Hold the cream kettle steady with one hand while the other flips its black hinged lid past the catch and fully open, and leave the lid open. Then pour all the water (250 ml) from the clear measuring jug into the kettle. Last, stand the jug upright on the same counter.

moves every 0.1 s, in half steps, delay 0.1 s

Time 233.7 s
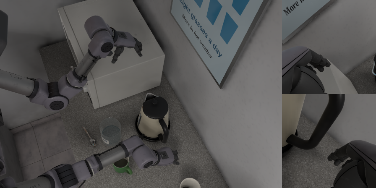C560 R535818347500600500591500541096t515488623i526605624m505606625r484606622l460602603e440752307 L493735430500600500409500459096t515512623i526395624m505394625r484394622l460398603e425740384

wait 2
Lr501511501l500502501
Lr504542494l505524507
Lr505563467l511553495
Lr503551447l512560467
Lr501523457l507539453
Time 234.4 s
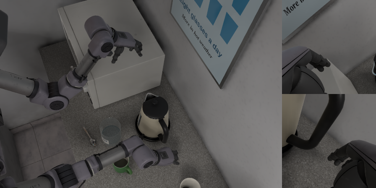C560 R535818347500600500591500541096t515488623i526605624m505606625r484606622l460602603e440752307 L493735430500600500409500459096t515512623i526395624m505394625r488437614l466425610e425740384

Lr500504479l502511466
Lr500501493l499499485
Lr500500495l500499494
R507490501503500503500t500503501i500497501m500496500r500496500l501497501 L504496505500502500500t500497501i500503501m500504500r500499496
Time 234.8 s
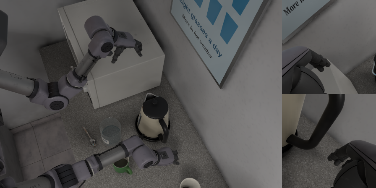C560 R535818347500600500591500541096t515488623i526605624m505606625r484606622l460602603e440752307 L493735430500600500409500459096t515512623i526395624m505394625r489461570l473463564e425740384

R519474505510500509500t500507501i499493501m500493500r501493500l501495503 L509490512500506500500t500493501i499507501m500507500l500500498
R534450514519500514500t500510501i499490501m500490500r501490500l502493503 L517480521498510501500t500490501i499510501m500510500
R541430520526498517500t500511500i499490500m500489500r501490500l501494503 L522472528496514500500t500489501i499510500m500511500
R535416529532496520500t500510500i499490500m500489500r501490500l501495502 L523468532496516500500t500490500i499510500m500511500
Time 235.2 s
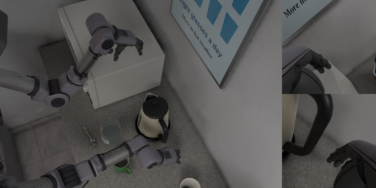C560 R538813349495600507591502541089t515495624i525598626m505599625r485599622l461597606e445750306 L494733432500600500407500462089t515505624i525402626m505401625r489460566l473463560e426739388

R525410531532496521500t500511500i499490500m500489500r501490500l501494502 L523468532496518500500t500489500i499510500m500511500
R513404538534498521500t500506500i499491500m500495500r500495500l502492502 L524468533496518500500t500496500i500499500m500501500
R504404542533498519500t500506500i500497500m500495500r500495500l502492501 L524468533497516499500t500490500i500504500m500505500r500500499l500500499
R497406551535498518500t500501500i500501500m500499500r500496500l501494501 L522470532497516499500t500499500i500501500m500502500r500500501l500500499
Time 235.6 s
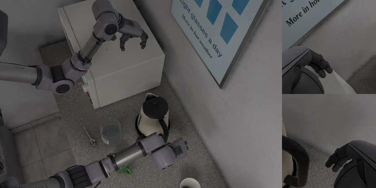C560 R543795356481594529590505544064t515507624i524585626m505587625r486587622l463589609e454746304 L500727438500600496404499474066t515494625i524413626m505413625r489460566l473462560e429732400

R495412556535498518500t500510500i500497500m500497500 L523470532496516500500t500497500m500505500r500500501l500500499
R496418564533500517500t500501500i500499500r500499500 L522468534496516500500i500503500m500503500l500500501
R495422573533500517500t500505500i500498500m500498500r500499500 L520466535496518500500t500491499m500504499r500500499l500499500
R495430578532500515500t500497500 L520468533495518498500t501478497i499510499m500510498r500500497l500500498
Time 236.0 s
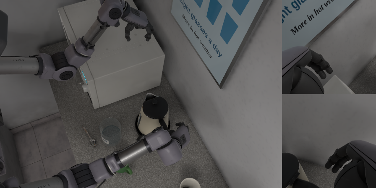C560 R541776368470581550589504546055t515513624i524583626m505584625r486584622l464583610e458743306 L504720445499600494401498485060t515490625i524414626m505416625r489460567l473462559e432723410

R493436580534500514500t500498500 L518468534495516498500t500501500i500501500m500500501r500500499l500501500
R493436585534500514500 L519466536495516498500i500499500m500497501r500500501l500501501
R491438585534500514500 L519466536495516498500
R490440588534500514500 L517468532494514496500
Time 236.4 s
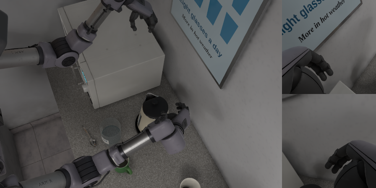C560 R540761386462564567588503547057t515511624i524583626m505583625r486583622l464583610e462738311 L508714452498600490400498498051t515484624i524418626m505419626r489460565l473463559e434712418

R489444586532500515500 L514472529495514498500
R489442584532502515500 L513474527497512497500
R488446578529502512500 L512474523497512497500
R489456565523502510500 L507482519497510497500
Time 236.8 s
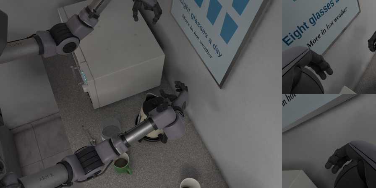C560 R538747406457540580588501547057t515511624i524583626m505583625r486583622l464583610e464730319 L512707458499599487400500509057t515489624i524417626m505417625r489460566l473463560e436697424

R493466548518500508500 L504484516499506496500
R497480529511500506500 L503492507499504498500
hold
R499498503
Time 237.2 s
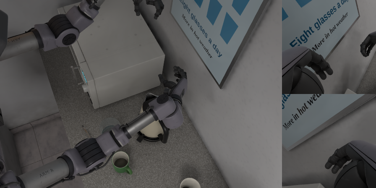C560 R536741415455530584588500547057t515511624i524583626m505583625r486583622l464583610e465726322 L513704461499599485401501513057t515489624i524417626m505417625r489460566l473463560e436693426

hold
hold
B499496500
B496487499
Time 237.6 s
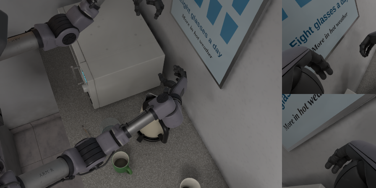C560 R536740415455529584588500547057t515511624i524583626m505583625r486583622l464583610e465726322 L513704461499599485401501514057t515489624i524417626m505417625r489460566l473463560e436693425

L499500498 B491474497
B487460496
B484449495
B482442495
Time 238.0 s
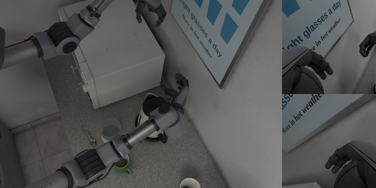C560 R538740402455529585589500547057t515511624i524583626m505583625r486583622l464583610e466726312 L515704448499599485401501514057t515489624i524417626m505417625r489460566l473463560e438693416

B480438494
B480438494
B481440494
B482446495
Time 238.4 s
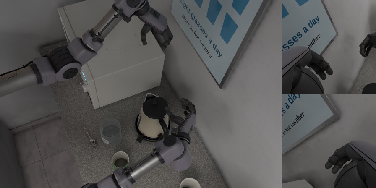C560 R543740373457529585589500545057t515511624i524583626m505583625r486583622l464583610e469726285 L520704419499599485401501516057t515489624i524417626m505417625r489460566l473463560e442693389

B485456496
B489467497
B495481498
hold
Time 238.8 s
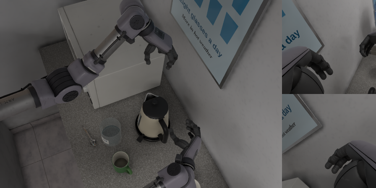C560 R545741353458529586590500544057t515511624i524583626m505583625r486583622l464583610e471726264 L523704399499599485401501517057t515489624i524417626m505417625r489460566l473463560e445693368

hold
hold
hold
hold
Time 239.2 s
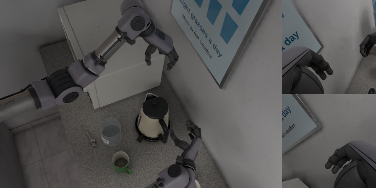C560 R545740353458529586590500544057t515511624i524583626m505583625r486583622l464583610e471726262 L523704399499599485401501517057t515489624i524417626m505417625r489460566l473463560e446693367

hold
R500502500 L500502500
R500508500e500508500 L500508500e500508500
R500516500e500518500 L500516500e500518500
R500528500e500530500 L500528500e500528500
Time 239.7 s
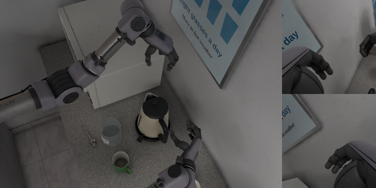C560 R545741353458529586590500544057t515511624i524583626m505583625r486583622l464583610e471727262 L524705399499599485401501517057t515489624i524417626m505417625r489460566l473463560e446693367

R500538500e500538500 L500536500e500536500
R500546500e500544500 L500546500e500546500
R500554500e500546500 L500554500e498552501
R500556500e502546499 L500556500e498554501
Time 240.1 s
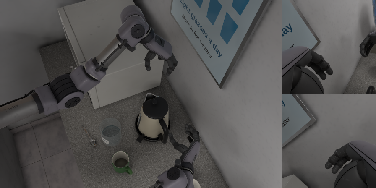C560 R545750352458529586590500544057t515511624i524583626m505583625r486583622l464583610e471734262 L524714399499599485401501517057t515489624i524417626m505417625r489460566l473463560e446701367

R500554500e500546500 L500554500e498552501
R500546500e500544500 L500548500e500548500
R500542500e500544500 L500542500e500544500
R500542500e500544500 L500542500e500542500
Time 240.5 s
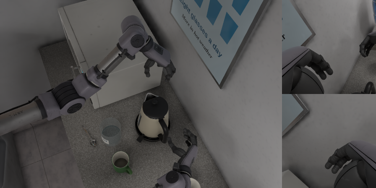C560 R545760352458529586590500544057t515511624i524583626m505583625r486583622l464583610e471743262 L524724399499599485401501517057t515489624i524417626m505417625r489460566l473463560e445711367

R500544500e500544500 L500544500e500544500
R500544500e500544500 L500544500e500544500
R500544500e500544500 L500542500e500544500
R500542500e500544500 L500540500e500542500
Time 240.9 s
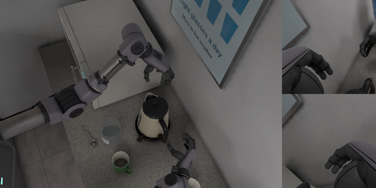C560 R545769352458529586590500544057t515511624i524583626m505583625r486583622l464583610e471752262 L524733399499599485401501517057t515489624i524417626m505417625r489460566l473463560e445720367

R500542500e500544500 L500544500e500544500
R500546500e500546500 L500546500e500546500
R500546500e500546500 L500546500e500546500
R500544500e500546500 L500544500e500546500
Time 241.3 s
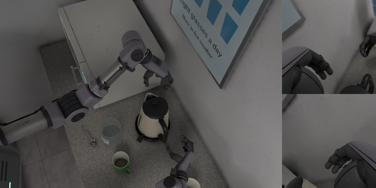C560 R545779352458529586590500544057t515511624i524583626m505583625r486583622l464583610e471761262 L524742399499599485401501517057t515489624i524417626m505417625r489460566l473463560e445729367

R500544500e500544500 L500544500e500544500
R500542500e500544500 L500542500e500544500
R500544500e500544500 L500544500e500544500
R500544500e500546500 L500544500e500546500
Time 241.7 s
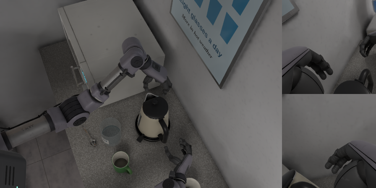C560 R545788352458529586590500544057t515511624i524583626m505583625r486583622l464583610e471771262 L524751399499599485401501517057t515489624i524417626m505417625r489460566l473463560e445738367

R500544500e500544500 L500544500e500544500
R500542500e500544500 L500542500e500542500
R500536500e498544501 L500534500e502538499
R500526500e499538503 L500526500e502530499
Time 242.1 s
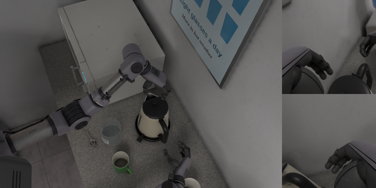C560 R545796352458529586590500544057t515511624i524583626m505583625r486583622l464583610e471780262 L524760399499599485401501517057t515489624i524417626m505417625r489460566l473463560e445747367

R500514500e498522501 L500514500
hold
hold
hold
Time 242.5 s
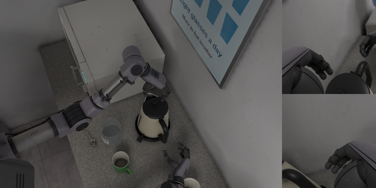C560 R545799352458529586590500544057t515511624i524583626m505583625r486583622l464583610e471785262 L524763399499599485401501517057t515489624i524417626m505417625r489460566l473463560e446751367

hold
hold
R496504510t500503500i500497500m500497500r500497500l500498500 L502510499500498500500t500496500i500503500m500503500
R490508523t500505500i500496500m500495500r500495500l501496500 L502522499500496500500t500494500i500505500m500505500
R484512535497500499500i500496500m500495500r500495500l501496500 L501534497500496500500m500505500
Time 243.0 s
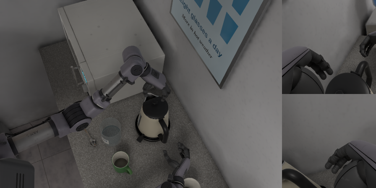C560 R545799353458529586590500544056t515511624i524582626m505583625r486582622l464583610e471785262 L524763399499599485401501517056t515489625i524418626m505418625r489460566l473463560e446752367

R483514539t500504500i500495500m500495500r500495500l501496500 L501538497499496498500t500496500i500505500m500505500
R481514540t500504500i500495500m500495500r500495500l501496500 L502540499t500496500i499505500m500505500
R484514535t500504500i499494500m500495500r500495500l501496500 L502536499500498500500t500496500i499506500m500505500
R486514529t500504500i499494500m500495500r500495500l501496500 L500532500t500496500i499506500m500505500
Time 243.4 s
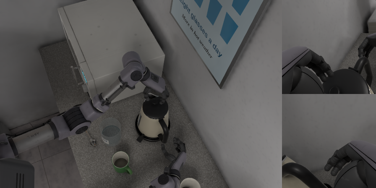C560 R542802361458530586590500544044t515517624i523576626m505576625r487576622l466577610e470782267 L524771399500599485401502514043t515483625i523424626m505424625r489460566l473463560e444758366

R486512525t500504500i499494500m500495500r500495500l501496500 L500528500t500496500i499506500m500505500
R489508520t500504500i499493500m500495500r500495500l501496500 L500522500t500496500i499506500m500505500
R493506516t500504500i499493500m500495500r500495500l501496500 L500516500t500496500i499506500m500505500
R497504508t500504500i499493500m500495500r500495500l501495500 Lt500495500i499506500m500505500
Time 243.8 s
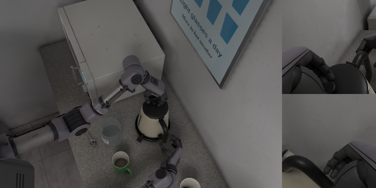C560 R539804366458530586590500544033t515521624i522569626m505570625r487570622l467572610e470779269 L524776399500599485401502514032t515478625i522432626m505431625r489460566l473463560e443761366

Rt500505500i499493500m500495500r500495500l501495500 L500506500t500495500i499506500m500505500
R497502499t500505500i499493499m500495500r500495500l501495500 Lt500495500i499507500m500505500
Rt500505500i500498499m500495500r500495500l501494500 Lt500495500i499507500m500505501
Rt500502500m500494500r500495500l501494500 Lt500495500i499507499m500505500
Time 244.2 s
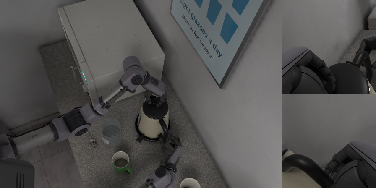C560 R539804367458531586590500544021t515527625i522562626m505563626r488563622l468565610e470778270 L525777399500599485401502514018t515472625i522439626m505437625r489460566l473463560e443762365

Rt500507498i499494498m500498499r501493500l501493500 Lt500499500i500504499m500505500
Rt501520494i499486496m500496497l501494500 Lm500506500
Rt503531488i498481494m500493496r500495498 Lm500505500
Rt504534486i498481493m500492496r501493497 Lt500496499i500505498m500501499
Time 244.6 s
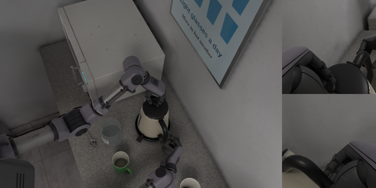C560 R539804367458531586590500544019t515527624i522560625m505562625r488559623l470558610e470778270 L525777399500599485401503514015t515471625i522440626m505443626r489460566l473463560e443762365

Rt504535485i498480492m500491496l500498500 Lt501484495i499511496m500505497r500500498l500499499
Rt504534486r500494498 Lt502472490i499517494m500510494r500500497l500500497
Rm500491497 Lt504465485i498521492m500515492
Lr500500497l500500497
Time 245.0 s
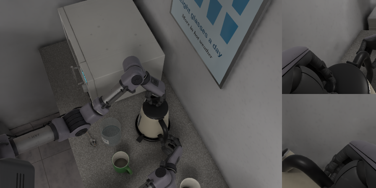C560 R539804367458531586590500544017t515529624i522560626m505561625r488559622l470556610e470779270 L525777399500599485401503514011t515469624i521441626m505445625r489460565l473462558e443762365

Lm500513493r500500497l500500498
Lm500512493l500500498
L498502501r500500497l500500498
R502502499 L500498500
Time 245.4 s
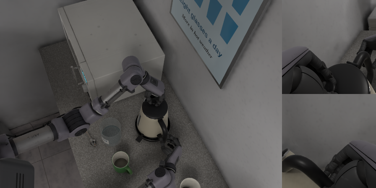C560 R538804367458530586590500544017t515528624i522560626m505561625r488558622l470555610e470779270 L524777399501599485401503514010t515469624i521442626m505446624r489460561l473463555e443762366

L500492500r500499497l500499498
R504504499 L499486503
R504504499 L500482504
R503506497 L499478507i498520491r500499498l500499498
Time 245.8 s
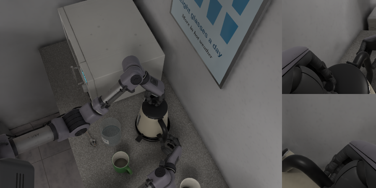C560 R538804367458530586590500544017t515528624i522560626m505561625r488558622l470555610e470778270 L524776399500599485401502514009t515468624i521441626m505445625r488459558l473462553e443762366

L499476509502500499500
L497488508i498522490r500499499l500499499
L497490508
Lt504470486i498524489r500499500l500499500
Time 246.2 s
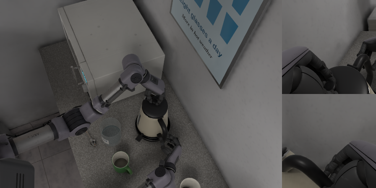C560 R538804368458530586590500544017t515528624i522560626m505561625r488558622l470555610e470778270 L524774399500599485401502514009t515466624i522439627m505445624r488458556l472461551e444760366

hold
hold
L505486491510498504500t502476490i498519492m500510495
L513480478522498511500t501481493i499517494m500507497
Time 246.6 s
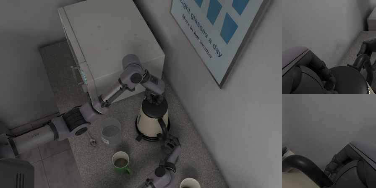C560 R538804368458530586590500544017t515528624i522560626m505561625r488558622l470555610e470778270 L524774399500599485401502514009t516466624i522439627m505445624r488457556l472460551e444760366

L516476470529500514500t501484495i499515495m500506498
L515478472530500516500t501486495i499514495m500504498
L511480474533500517500t501488497i499513496m500503499
L511482474533500517500t501489497
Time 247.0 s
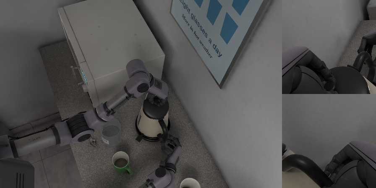C560 R539805367458530586590500544017t515529624i522560626m505561625r488558622l470555610e470778269 L526770395492600504401491513009t515467624i522439627m505445624r488457556l472460551e449758358

L512482471535502516500i499512496m500502500
L513486473533502517500t501490497m500501500
L512488471533500517500
L512490471534500514500t501490497i499511496
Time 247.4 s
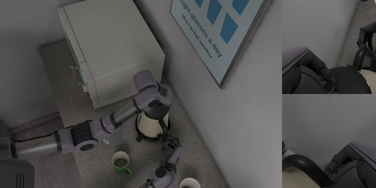C560 R539805367458530586590500544017t515529624i522560626m505561625r488558622l470555610e470778269 L528766391479593531403476508010t515467624i522440627m505446624r488457556l472460551e456753345

L513494469535500516500
L513496469535502516500
L515498468535502516500t501491497m500500501
L513500469533502517500t501491498
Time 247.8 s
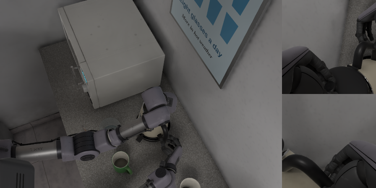C560 R539805367458530586590500544017t515528624i522560626m505561625r488558622l470555610e470778269 L529764388471582550406465501010t515468624i522440626m505446624r488457556l472460551e458752337

L513502469533500517500
L513504469532500515500t501490498m500499501
L513508469532500515500
L512510471530502516500
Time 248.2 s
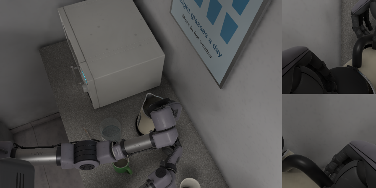C560 R539805367458530586590500544017t515528624i522560626m505561625r488558622l470555610e470778269 L531763383462564567411456492010t515468624i522440626m505446624r488457556l472460551e460751328

L510510477524502512500
L508510482516502509500
L504508488508502503500
hold
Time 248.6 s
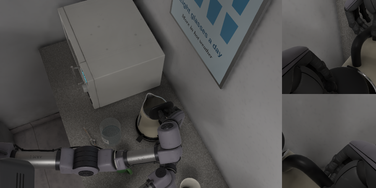C560 R539804367458530586590500544017t515528624i522560626m505561625r488558622l470555610e470778269 L533763379458546578415451483010t515468624i522440626m505446624r488457556l472460551e460750323

L500506496498500501500
hold
hold
hold
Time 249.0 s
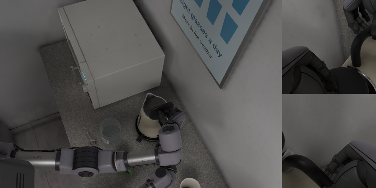C560 R539804367458530586590500544017t515528624i522560626m505561625r488558622l470555610e470779269 L533763379457545579415450482010t515468624i522440626m505446624r488457556l472460551e460749323

hold
R499500498500500500500 L499500498500500500500
hold
hold
R500502500
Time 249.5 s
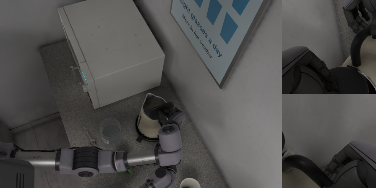C560 R539804367458531586590499544017t515529624i522560626m505561625r488558622l470555610e470779269 L533763379457544579415450482010t515468624i522440626m505446624r488457556l472460551e460750323

R500500500t505534485r500494497 L500500500500500500500
hold
hold
hold
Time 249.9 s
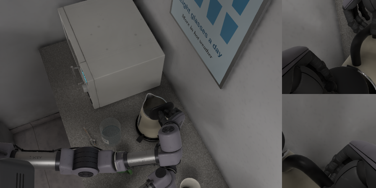C560 R539804367458531586590500544017t515529624i522560626m505561625r488558622l470555610e470779269 L533763379457544579415450482010t515468624i522440626m505446624r488457556l472460551e460750323

hold
Rt503520494i499489496m500495498r500497499 Lt500495498i499506498
Rt500502500i500499500m500499500r500499500 Lt500499500i500501500
Rt500499500i500501500m500501500r500501500l500501500 Lt500501500i500499500m500499500
hold
Rt500500499i500501500m500501500r500501500l500502500 Lt500501500i500499500m500498500
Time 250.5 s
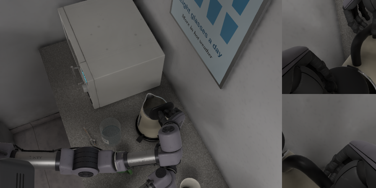C560 R539804367458530586590500544021t515526625i522562626m505562626r488559622l470556610e470779269 L533763379457544579415450482013t516469624i522438627m505445624r488457556l472460551e460750323

Rm500501500r500501500l500502500 Lm500498500
Rt500497500i500504500m500505500r500505500l499505500 Lt500505500i500496499m500494500
Rt500494500i501509499m500508500r499508499l498508500 Lt499510500i501490499m500486501r500502504l500501504
Rt500492500i501511499m500510500r499510500l497513500 Lt499514499i501489498m500481500r500501505l501502505
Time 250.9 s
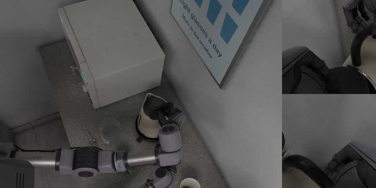C560 R539804367458530586590500544025t515525624i522564626m505565626r488562622l469559610e470779269 L533763379457544579415450482018t516471624i522436626m505441624r488457556l472460551e460749323

Rt500493500i501510500m500509500r499511500l498511500 Lt499514499i501490499m500483500r500501505l501502506
Rt500497500r499508500l498509500 Lt500506500m500492500r500501505l500501504
Ri500502500l499507500 Lt500500501i500498501r500501505l500500503
Rr500502500 Lt500497501m500501501r500501504l500500502
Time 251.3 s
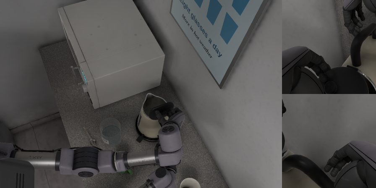C560 R539804367458530586590500544043t515517624i523575626m505575626r487574621l467573610e470779269 L533763379457544579415450482046t515485624i523424625m505423625r489459563l473462558e460750323

Rt500501500 Li500501500
R502500495 L501496497497500499500
R506500489 L505488491
R511496478 L507474486494500496500
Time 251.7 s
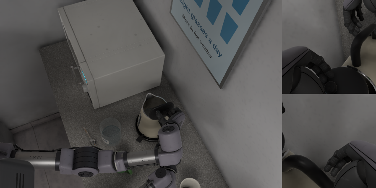C560 R539804366458530586590500544042t515518624i523575626m505576626r487575621l466576610e470779269 L533763378457545579415450482043t515482625i523425625m505424626r489460566l473462559e460749323

R518488469 L507456484490498491500
R519482462 L503448486483496485500
R520478459 L500456489477494479500
R521476461 L496472491471492477500
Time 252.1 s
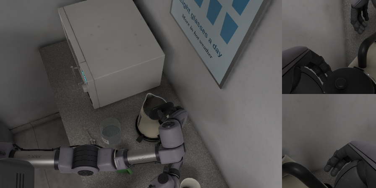C560 R543802360458530586590500544042t515518624i523575626m505576626r487575621l466576610e470782266 L534755375460555574412455485042t515482625i523425625m505424626r489460566l473462559e461743322

R523468467499498498500 L494478490471492475500
R528464474498500494500 L493476488471492475500
R536470472497502493500 L490474485472492473500
R537486474499502492500 L484476483472492473500
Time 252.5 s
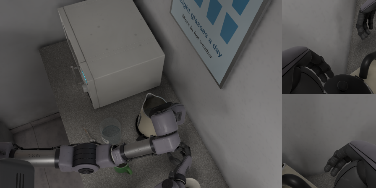C560 R549795352460533585590497543042t515518624i523575626m505576626r487575621l466576610e474782263 L533750372469577556405471488042t515482625i523425625m505424626r489460566l473462559e461745325

R528502478 L479482480472492474500
R517508484500502496500 L471486481474490472500
R508506493 L463492483474488472500
R501504497 L455500486474486474500
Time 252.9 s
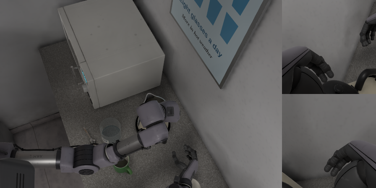C560 R553795349461534586590495543042t515518624i523575626m505576626r487575621l466576610e477780260 L529747368482590541402486486042t515482625i523425625m505424626r489460566l473462559e460751325

L450506488476484473500
L447516491478484472500
L441524493478484472500
L442528500479484474500
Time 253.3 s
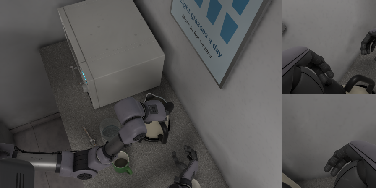C560 R553796349462534586590495543042t515518624i523575626m505576626r487575621l466576610e477780260 L518750365500598521403505476042t515482625i523425625m505424626r489460566l473462559e455767323

L441532504479482474500
L443538508481482473500
L442542512482482471500
L445542518484482470500
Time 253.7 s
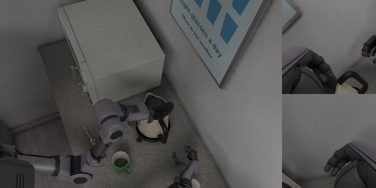C560 R553796349462534586590495543042t515518624i523575626m505576626r487575621l466576610e477780260 L507758366518598509409520462042t515482625i523425625m505424626r489460566l473462559e447782323

L449540523484482470500
L452542526485480469500
L453542528485480469500
L455540529487480468500
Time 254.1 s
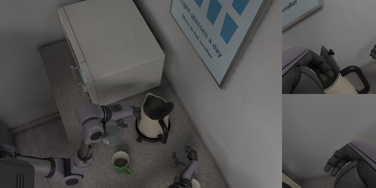C560 R553796349462534586590495543042t515518624i523575626m505576626r487575621l466576610e477780260 L498765370536593503420532450042t515482625i523425625m505424626r489460566l473462559e438794325

L454540531487480468500
R498500501 L454540531486480471500
L451542533484478472500
L448542532484478472500
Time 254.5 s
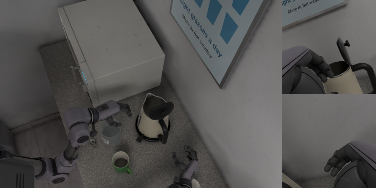C560 R553796349462534586590495543042t515518624i523575626m505576626r487575621l466576610e477780260 L490773376555584500436542436042t515482625i523425625m505424626r489460566l473462559e419809329

L443542529482478471500
L439542525481478473500
L435540520481478473500
L432540514481476473500
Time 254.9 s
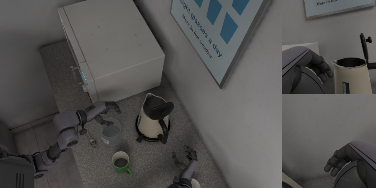C560 R553796349462534586590495543042t515518624i523575626m505576626r487575621l466576610e476780260 L478780382570572500455543422042t515482625i523425625m505424626r489460566l473462559e392818335

L430536509479478474500
L431536504477478475500
L435534498477480475500
L441536492476482473500
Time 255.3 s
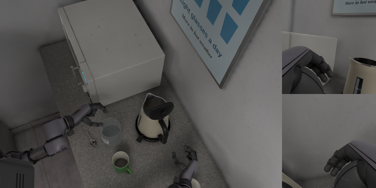C560 R553796349462534586590495543042t515518624i523575626m505576626r487575621l466576610e476780260 L465787383582558502476536410042t515482625i523425625m505424626r489460566l473462559e362819336

L447538487474484474500
L455542486473484476500
L467548487472482479500
L478554487472482479500
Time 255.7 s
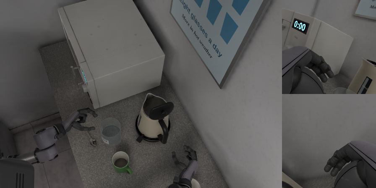C560 R553796349462534586590495543042t515518624i523575626m505576626r487575621l466576610e476780260 L454796381591542503494520402042t515482625i523425625m505424626r489460566l473462559e340814326

L486558486473484481500
L490552487474488484500
L494542490480490489500
L498528494487494494500
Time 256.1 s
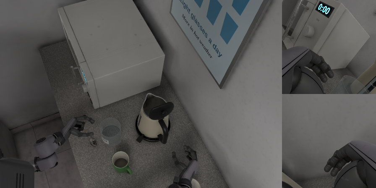C560 R553796349462534586590495543042t515518624i523575626m505576626r487575621l466576610e476780260 L452806378595532506505502400042t515482625i523425625m505424626r489460566l473462559e338813314

L499514498495498498500
hold
hold
hold
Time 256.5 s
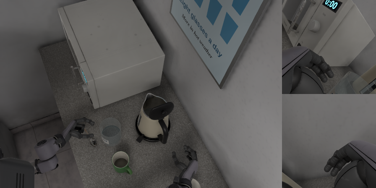C560 R553796349462534586590495543042t515518624i523575626m505576626r487575621l466576610e476780260 L451808378595531506506500400042t515482625i523425625m505424626r489460566l473462559e338813313

Lt500501500i500497500
Lt500512501i502483499m500492500r500500504l500500501
Lt500531498i504464493m500474497r500493524l501502513
Lt500544490i505456486m500457489r497458546l497481539
Lt501541484i504463483m500454482r493419535l488439540
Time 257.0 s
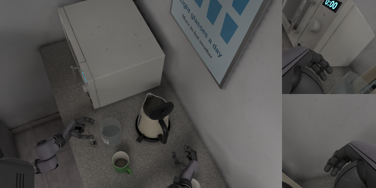C560 R553796349462534586590495543042t515518624i523575626m505576626r487575621l466576610e476780260 L451808378595531506506500400069t515495626i525407624m505415625r489460573l473463563e338813313

Lt501527484m500470485r493417510l483417511
Li501489491r495448491l486435487
Lt500508492m500494495r498485493
Lr499493495l498491491
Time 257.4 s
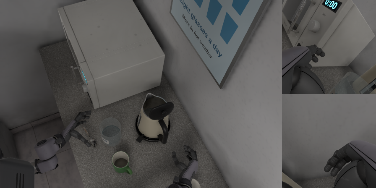C560 R553796349462534586590495543042t515518624i523575626m505576626r487575621l466576610e476780260 L451808378595531506506500400096t516535610i529370607m505370608r482374606l458386593e338813313

Ll499495493
L506504500t499498501i500503503m500504504r500502503l500502503
L520512501t500496503i499505505m500505505r500504504l501502503
L536522503t500495503m500505505r501505505l501502503
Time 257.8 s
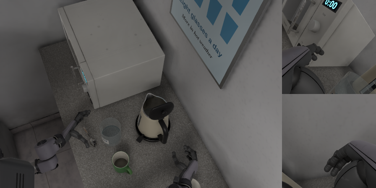C560 R553796349462534586590495543042t515518624i523575626m505576626r487575621l466576610e476780260 L452808378595531506506500400096t515537607i529369606m505369608r481370605l456378585e340814312

L552528505t500495504i499505505m500506505r501505504l501503503
L559534507t500496504i499505504m500506504r501505504l501505505
L561534506t500496505i499506504m500506504r501505504l501505505
L556528505t500496504i499506504m500505504r500505504l501505504
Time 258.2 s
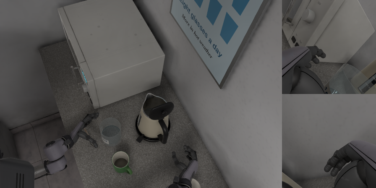C560 R553796349462534586590495542042t515518624i523575626m505576626r487575621l466576610e476781260 L461814379595531506506500400096t515531612i528375611m505375613r482375609l457383592e350817310

L549520504t500495504i499504504m500504504r500504504l501505504
L539512501i500503503m500505504r500505504l501505504
L529508501i499504503m500506503r501505504l501505504
L518504501t500498500i499506504m500506503r501506504l501506504
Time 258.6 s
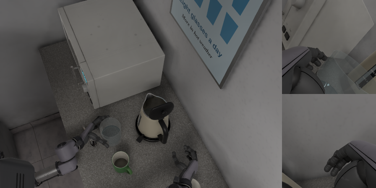C560 R553796349462534586590495542042t515518624i523575626m505576626r487575621l466576610e476781260 L471818379595531506506500400096t516526617i527381616m505381618r483381614l459392600e361819309

L507502501t500498500i499506504m500505503r501506504l502507504
Lt499497500i499506503m500504503r501506503l501505503
Lt499495502i499506504m500504503r501506503
Lt500495503i499505503m500505503r501506503
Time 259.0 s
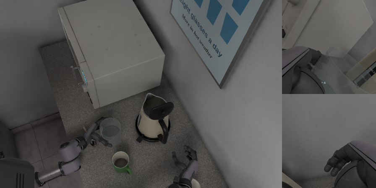C560 R553796349462534586590495543042t515518624i523575626m505576626r487575621l466576610e476780260 L474819380595531506506500400096t516523618i527388621m505388622r483388619l461400604e363820309

Lt500496503i499505503m500505503r500505502l500502501
Lt500495503i499507502m500505501r500505501l501503502
Lt500494503i500501501m500506501r500505500
Lt500493503m500505500r500505500l501504502
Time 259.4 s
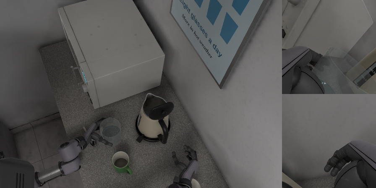C560 R553796349462534586590495543042t515518624i523575626m505576626r487575621l466576610e476780260 L474819380595531506506500400096t515517621i526394624m505394625r484395622l461402605e363820309

Lt500498501m500505500r500505500l501505502
Lm500504500r500505500l501505502
Lm500505500r500505500
Lm500505500r500501500l501502501
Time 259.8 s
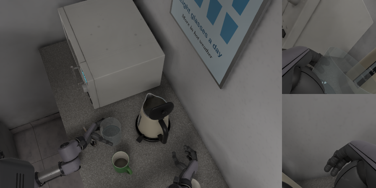C560 R553796349462534586590495543042t515518624i523575626m505576626r487575621l466576610e476780260 L474819379595531506506500400096t515516622i526392623m505400625r485401622l463408608e363820309

Lt500491503i500503501m500501500l499495498
Lt500478506i499509503m500503501r500501500
Lt501466506i499515504m500507501r500503501
Lt501465505i499517504m500511500r500506501
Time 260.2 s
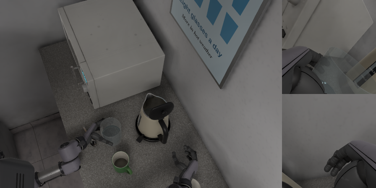C560 R553796349462534586590495543042t515518624i523575626m505576626r487575621l466576610e476780260 L474819379595531506506500400096t515512623i526393624m505400626r485401621l462405607e363820309

Li499518504r500507501
Li499516504m500512500
Lt500468504i499514503
Li499514503
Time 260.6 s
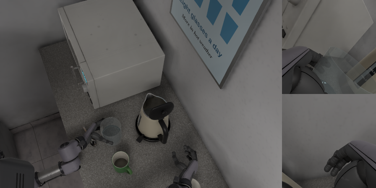C560 R553796349462534586590495543042t515518624i523575626m505576626r487575621l466576610e476780260 L474819380595531506506500400096t515510624i526396625m505401625r485402622l462404606e363820309

hold
hold
L500488500
L503472503501498502500
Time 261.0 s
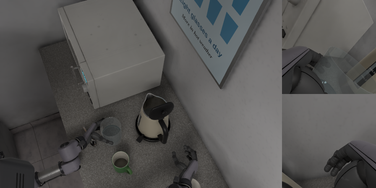C560 R553796349462534586590495543042t515518624i523575626m505576626r487575621l466576610e476780260 L474819380595531506506500400096t515510624i526397625m505401625r485401622l462404606e363820309

L509450512504496505500t501469504i500512503r500507501
L517436521507492508500
L524428533512488513500
L531426544514484518500t503469504i500513503
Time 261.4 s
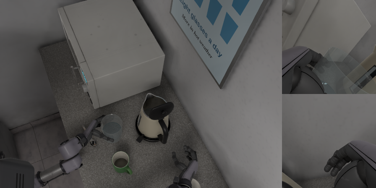C560 R553796349462534586590495542042t515518624i523575626m505576626r487575621l466576610e476781260 L475811382593534509509503400096t513510624i526397625m505400625r485401622l462404606e369820309

L535428549516482524500
L535430549517482526500
L532432543516482524500
L531430544516482524500
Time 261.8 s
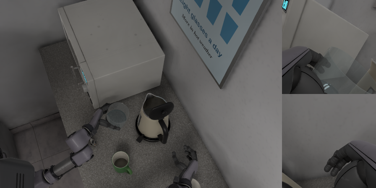C560 R553796349462534586590495542042t515518624i523575626m505576626r487575621l466576610e476781260 L482797391586546524519515403096t514510624i526397625m505401626r485401622l462404606e388820315

L531432539515482526500
L531430539515482526500
L530432533515484526500
L532432530515484526500
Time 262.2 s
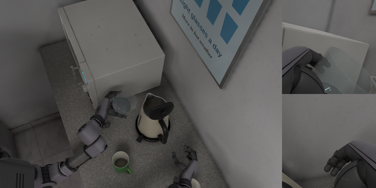C560 R553796349462534586590495542042t515518624i523575626m505576626r487575621l466576610e476781260 L487784400572557539527530408096t515510624i526397625m505401626r485401622l462404606e407815322

L529438525513484523500
L527440519513484521500
L519452514509488518500t503470504i500512503r500507501
L514464509507492512500
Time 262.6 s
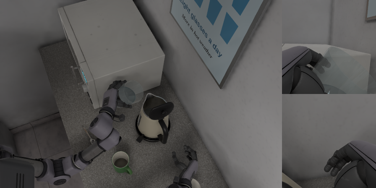C560 R553796349462534586590495542042t515518624i523575626m505576626r487575621l466576610e476781260 L493770407555564554531545416096t515510624i526397625m505401626r485402622l462404606e425805328

L507482506505496507500
hold
hold
Lt500470504i500512503r500506501
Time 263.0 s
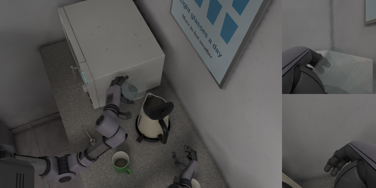C560 R553796349462534586590495543042t515518624i523575626m505576626r487575621l466576610e476781260 L494766408550565557531548418096t516510624i526397625m505401626r485402622l462404606e427803329

L502498499i500512503r500506501
L508498499504500509500i500512503r500506501
L514500497506500519500i500512503r500506501
L519500494509500527500i500512503r500506501
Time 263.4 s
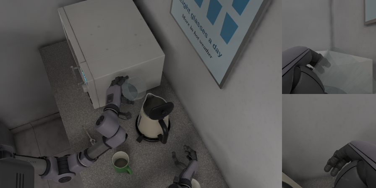C560 R553796349462534586590495543042t515518624i523575626m505576626r487575621l466576610e476780260 L495767408549565558530550419096t515510624i526396625m505401626r485402622l462404606e427803329

L524502490511500532500i500512503r500506501
L526500490511500532500i500512503r500506501
L526498490510502530500t500471504i500512503r500506501
L523496493511502528500i500512503r500506501
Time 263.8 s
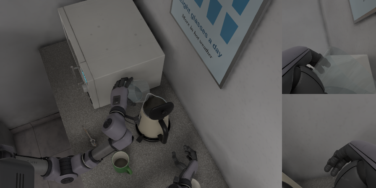C560 R553796349462534586590495542042t515518624i523575626m505576626r487575621l466576610e476780260 L499767406533570563517561423096t515510624i526396625m505401626r485402622l462404606e432800327

L517496495510500524500i500512503r500506501
L512498497506500521500i501512503r500505501
L507498497505500517500i501512503r500505501
L504498499506500515500i501512503r500505501
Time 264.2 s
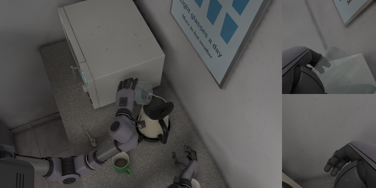C560 R553796349462534586590495542042t515518624i523575626m505576626r487575621l466576610e476780260 L502767405523571567507567427096t515511624i526397625m505401626r485402622l462404606e434798327

L504496499505500513500i501512503r500505500
L506496498505500513500i501512503r499505500
L506492498505500513500i501512503r499505500
L506492498504500516500i501512503r500506501
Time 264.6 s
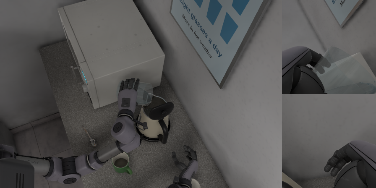C560 R553796349462534586590495543042t515518624i523575626m505576626r487575621l466576610e476780260 L503767405515570570501571429096t515511623i526397625m505401626r485402622l462404606e435797327

L506494500504500516500i501512503r500506501
L506494500505500513500i501512503r500506501
L506494498505500513500i501512503r500506501
L506494498505500513500i501512503r500506501
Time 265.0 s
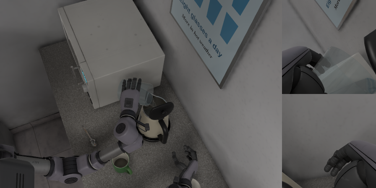C560 R553796349462534586590495543042t515518624i523575626m505576626r487575621l466576610e476780260 L504765405508569572493573432096t515511623i526397625m505401626r485402622l462404606e436796327

L506494498506500515500i501512503r499506501
L506494498506500515500i501512503r499505501
L507496497503502514500t500471504i501512503r499505501
L509496496503502514500i501512503r499505501
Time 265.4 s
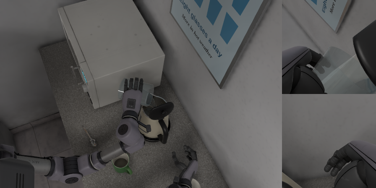C560 R553796349462534586590495543042t515518624i523575626m505576626r487575621l466576610e476780260 L504764404501566575486574435096t515511623i526397625m505401626r485402622l462404606e437795326

L509494496504500516500i501512503m499511500r499505501
L510492498507500517500i501512503m499511500r499505501
L510492498507500519500i501512503m499511500r499505500
L511490496508500520500i501512503m499511500r499505500
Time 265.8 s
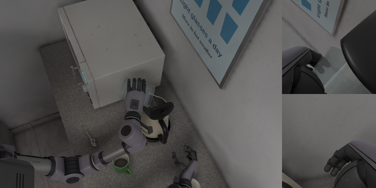C560 R553796349462534586590495543042t515518624i523575626m505576626r487575621l466576610e476780260 L506763404495563577478574437096t515511623i526396625m505401626r485402623l462404606e438793326

L513488495507500523500i501512503m499511500r499505500
L513488495507500523500i501512503m499511500r499506501
L514490497507500523500i501511503r499506501
L514492497508500520500t500472504i501511503r499506501
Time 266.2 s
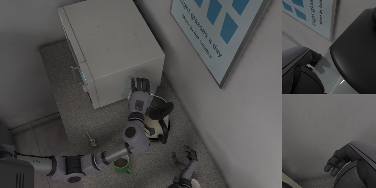C560 R553796349462534586590495542042t515518624i523575626m505576626r487575621l466576610e476780260 L508761403484557581465573442096t515511623i526396625m505401626r485402622l462404606e441791327

L513492495507500519500i501512503m499511500r499506501
L509494496505500513500i501513503m499511500r499506501
L506496498501500508500i501513503m499511500r499506501
Lt501472504i501511503m499511501r499506501
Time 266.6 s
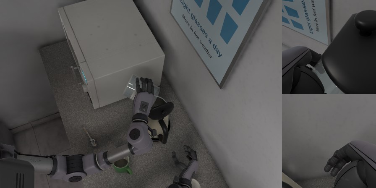C560 R553796349462534586590495543042t515518624i523575626m505576626r487575621l466576610e476780260 L510759402478551583457572445096t515511623i526397625m505401626r485402622l462404606e442789327

L500498500501500502500i502510502m499511500r499506501
L500500500i502511502m499511500r499505501
Li501511503m499511500r499505501
Li502509503m499512500r499505501
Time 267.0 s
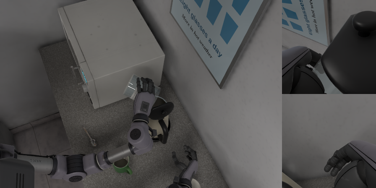C560 R553796349462534586590495543042t515518624i523575626m505576626r487575621l466576610e476780260 L510759402477550583456571445096t515510624i526398625m505401626r485402622l462404606e442789327

L494502502497500493500i502510503m499512500r499505501
L489506504493500483500i501512503m499511500r499505501
L483510507491500473500i501513503m499511500r499505500
L481514506490500470500i502512503m499511500r499504500
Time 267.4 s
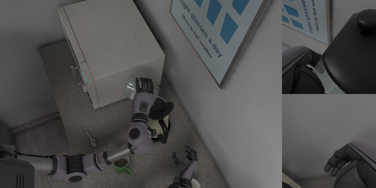C560 R553796349462534586590495543042t515518624i523575626m505576626r487575621l466576610e476780260 L509760402480553582459572444096t515511623i526396625m505401626r485402623l462404606e441790327

L481516506488500466500i502511503m499511500r499505500
L481514506488500466500i502511503m499511500r499506501
L481512507488500464500i502512503m499511500r499506501
L481512507488500464500i502512503m499511500r499506501
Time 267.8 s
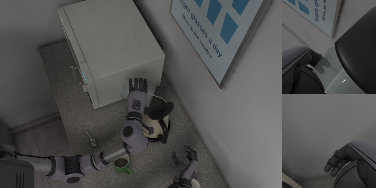C560 R553796349462534586590495543042t515518624i523575626m505576626r487575621l466576610e476780260 L506764404496564577479575437096t515511623i526396625m505401626r485402622l462404606e438794326

L483510507488500466500i502512503m499511500r499505501
L485510506488500466500i502511503m499511500r499505501
L487508505488500466500i502511503m499511500r499505501
L484506504488498464500i502511503m499511500r499505501
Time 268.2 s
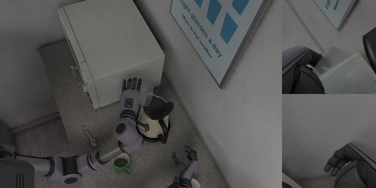C560 R553796349462534586590495543042t515518624i523575626m505576626r487575621l466576610e476780260 L503766405511569572495572431096t515511623i526396625m505401626r485402623l462404606e435796327

L483506505488498464500i502512503m499511500r499505501
L481504506488500466500t501473504i502513503m499511500r499505500
L478502509488500466500i502512503m499511500r499504500
L473500509488500466500i502511502m499511500r499505500
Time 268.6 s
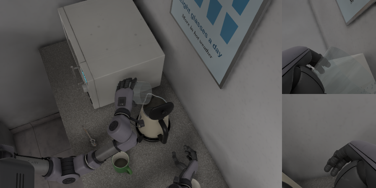C560 R553796349462534586590495543042t515518624i523575626m505576626r487575621l466576610e476780260 L501767406528570565513565425096t515511623i526397625m505401626r485402623l462404606e432799327

L473502509486500465500i502510502m499511500r499506501
L472510505486502465500i502510502m499511500r499506501
L471524499487504467500i502508502m499512500r499506501
L468540491487508468500i502508502m499512500r499506501
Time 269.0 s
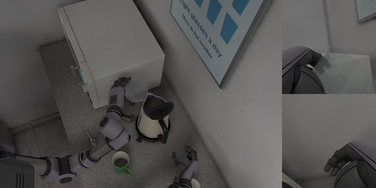C560 R553796349462534586590495543042t515518624i523575626m505576626r487575621l466576610e476780260 L495768407548566557528550418095t515510623i526399625m505401626r485402622l462404606e425805328

L465556484487512468500i502508502m499512500r499506501
L463568478485514469500i502508502m499512500r499506501
L461576473485516469500i502508502m499512500r499506501
L463576467485516469500i503508502m499512500r499506501
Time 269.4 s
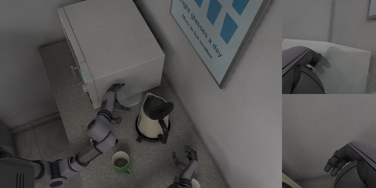C560 R553796349462534586590495543042t515518624i523575626m505576626r487575621l466576610e476780260 L489780403567559546530535411095t515510623i526398625m505401626r485402622l462404606e409814323

L462578464484516470500i503508502m499512500r499506501
L462578459484516470500i503508502m499512500r498505501
L463574457484516472500i503508502m499512500r498505501
L463574450483516473500i503508502m499512500r498505501
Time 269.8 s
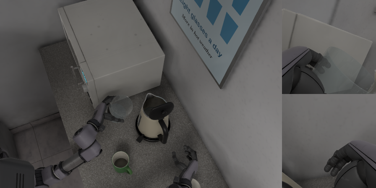C560 R553796349462534586590495543042t515518624i523575626m505576626r487575621l466576610e476780260 L483794396581548533526520406096t515510624i526398625m505401626r485402623l462404606e393819318

L465570445483514474500i503508502m499512500r498505501
L467568444485512478500i503508502m499512500r498505501
L477562453487510484500i503508502m499512500r498505501
L485554467491508488500i503508502m499512500r498505501
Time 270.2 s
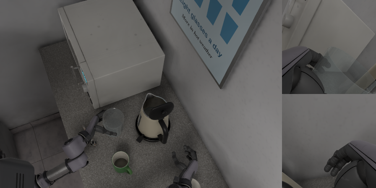C560 R553796349462534586590495543042t515518624i523575626m505576626r487575621l466576610e476780260 L476808384591535520519505402095t515510624i526398625m505401626r485402623l462404606e374820308

L493542483i503508502m499512500r498505501
L497532493i503508502m499512500r498505501
L499522498i503508502m499512500r498505500
L500516500i503508502m499512500r498505500
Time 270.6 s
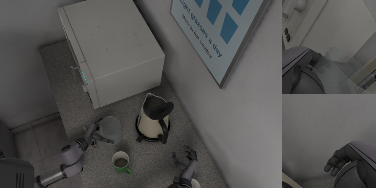C560 R553796349462534586590495543042t515518624i523575626m505576626r487575621l466576610e476780260 L474817380594531515516500401095t515510624i526398625m505401626r485402623l462404606e366820305

Li503508502m499512500r498505500
L501502502i503508503m499512501r498506501
Lt500474504i503508503m499512501r498506501
Li503510503m499512501r498506501
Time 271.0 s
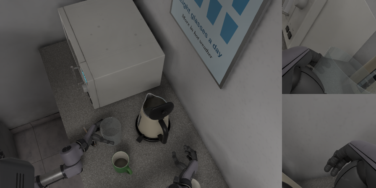C560 R553796349462534586590495543042t515518624i523575626m505576626r487575621l466576610e476780260 L474819380594531515516500401096t515510624i526396625m505401626r485402622l462404606e366820306

Lt500481504i502511503m499508500r499504500
Lt500493502i501504501m500503500r499501500
Lt500499500i500499500m500499500r500499500
Lt500499500i500497499m500499500r500499500l500499500
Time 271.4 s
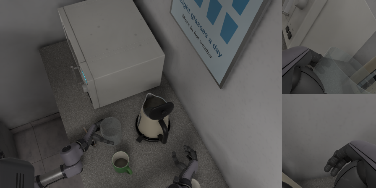C560 R553796349462534586590495543042t515518624i523575626m505576626r487575621l466576610e476780260 L474819380594531515516500401096t515512623i526396625m505401626r485402622l462404606e365820306

Lt500499500m500499500r500499500l500499499
Lt500500499i500499499m500499500r500499500l500498499
Lt500503498i500497498m500497500r500497500l499496498
Lt500509495i501493495m500491497r499491498
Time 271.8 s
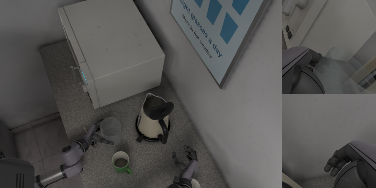C560 R553796349462534586590495543042t515518624i523575626m505576626r487575621l466576610e476780260 L474819380594532515516500401096t515513622i526392623m505400626r485401622l462405607e366820306

Lt500512495i501491494m500485493r499488496l498489494
Lt500511495i501491494m500486492r499486493l497485490
Lt500506498i501495497m500490494r499489493l497487491
Lt500502499m500495497r499492495
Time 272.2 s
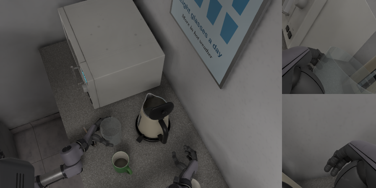C560 R553796349462534586590495543042t515518624i523575626m505576626r487575621l466576610e476780260 L474819380594532515516500401096t515524617i527383617m505386620r483388618l460395601e366820306

L497500499l499494496
L488498498l499495496
L474492495
L458486493l500499499
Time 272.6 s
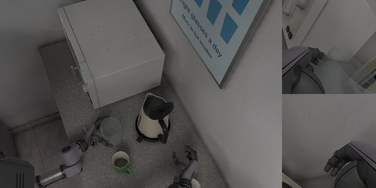C560 R553796349462534586590495543042t515518624i523575626m505576626r487575621l466576610e476780260 L473819379594531515516500401096t515524617i527381616m505381617r483381614l458387595e365820306

L445478492
L438470490
L435466489499500498500
L436468491497500499500
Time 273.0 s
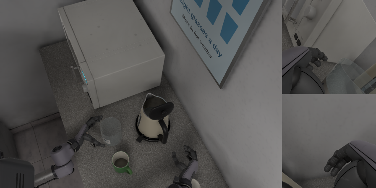C560 R553796349462534586590495543042t515518624i523575626m505576626r487575621l466576610e476780260 L461814378594532515516500401096t515524617i527381616m505381617r483381614l458386594e352816302

L441472493495502498500
L450480494493502499500
L459486495493502499500
L478494498
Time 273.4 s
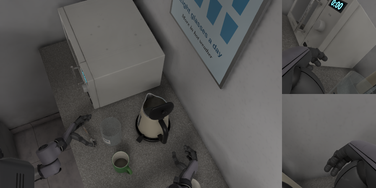C560 R553796349462534586590495543042t515518624i523575626m505576626r487575621l466576610e476780260 L450809376594531513515497401096t515524617i527381616m505381617r483381614l458386594e343813303

hold
hold
hold
hold
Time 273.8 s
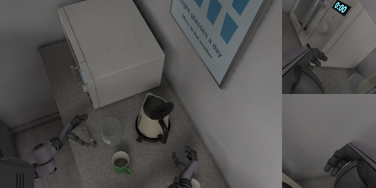C560 R553796349462534586590495543042t515518624i523575626m505576626r487575621l466576610e476780260 L447808376594531512514495401096t515524617i527381616m505381617r483381614l458386594e339812305

hold
hold
hold
hold
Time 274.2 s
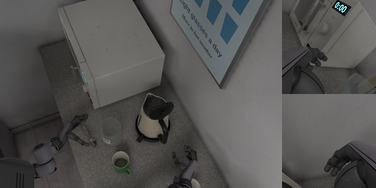C560 R553796349462534586590495543042t515518624i523575626m505576626r487575621l466576610e476780260 L447808376594531512514495401096t515524617i527381616m505381617r483381614l458386594e339812305

hold
hold
hold
hold
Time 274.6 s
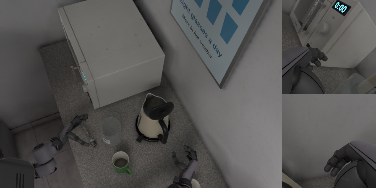C560 R553796349462534586590495543042t515518624i523575626m505576626r487575621l466576610e476780260 L447808376594531512514495401096t515524617i527381616m505381617r483381614l458386594e339812305

hold
hold
hold
hold
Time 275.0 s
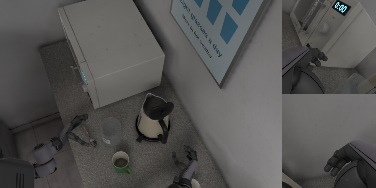C560 R553796349462534586590495543042t515518624i523575626m505576626r487575621l466576610e476780260 L447808376594531512514495401096t515524617i527381616m505381617r483381614l458386594e339812305

done
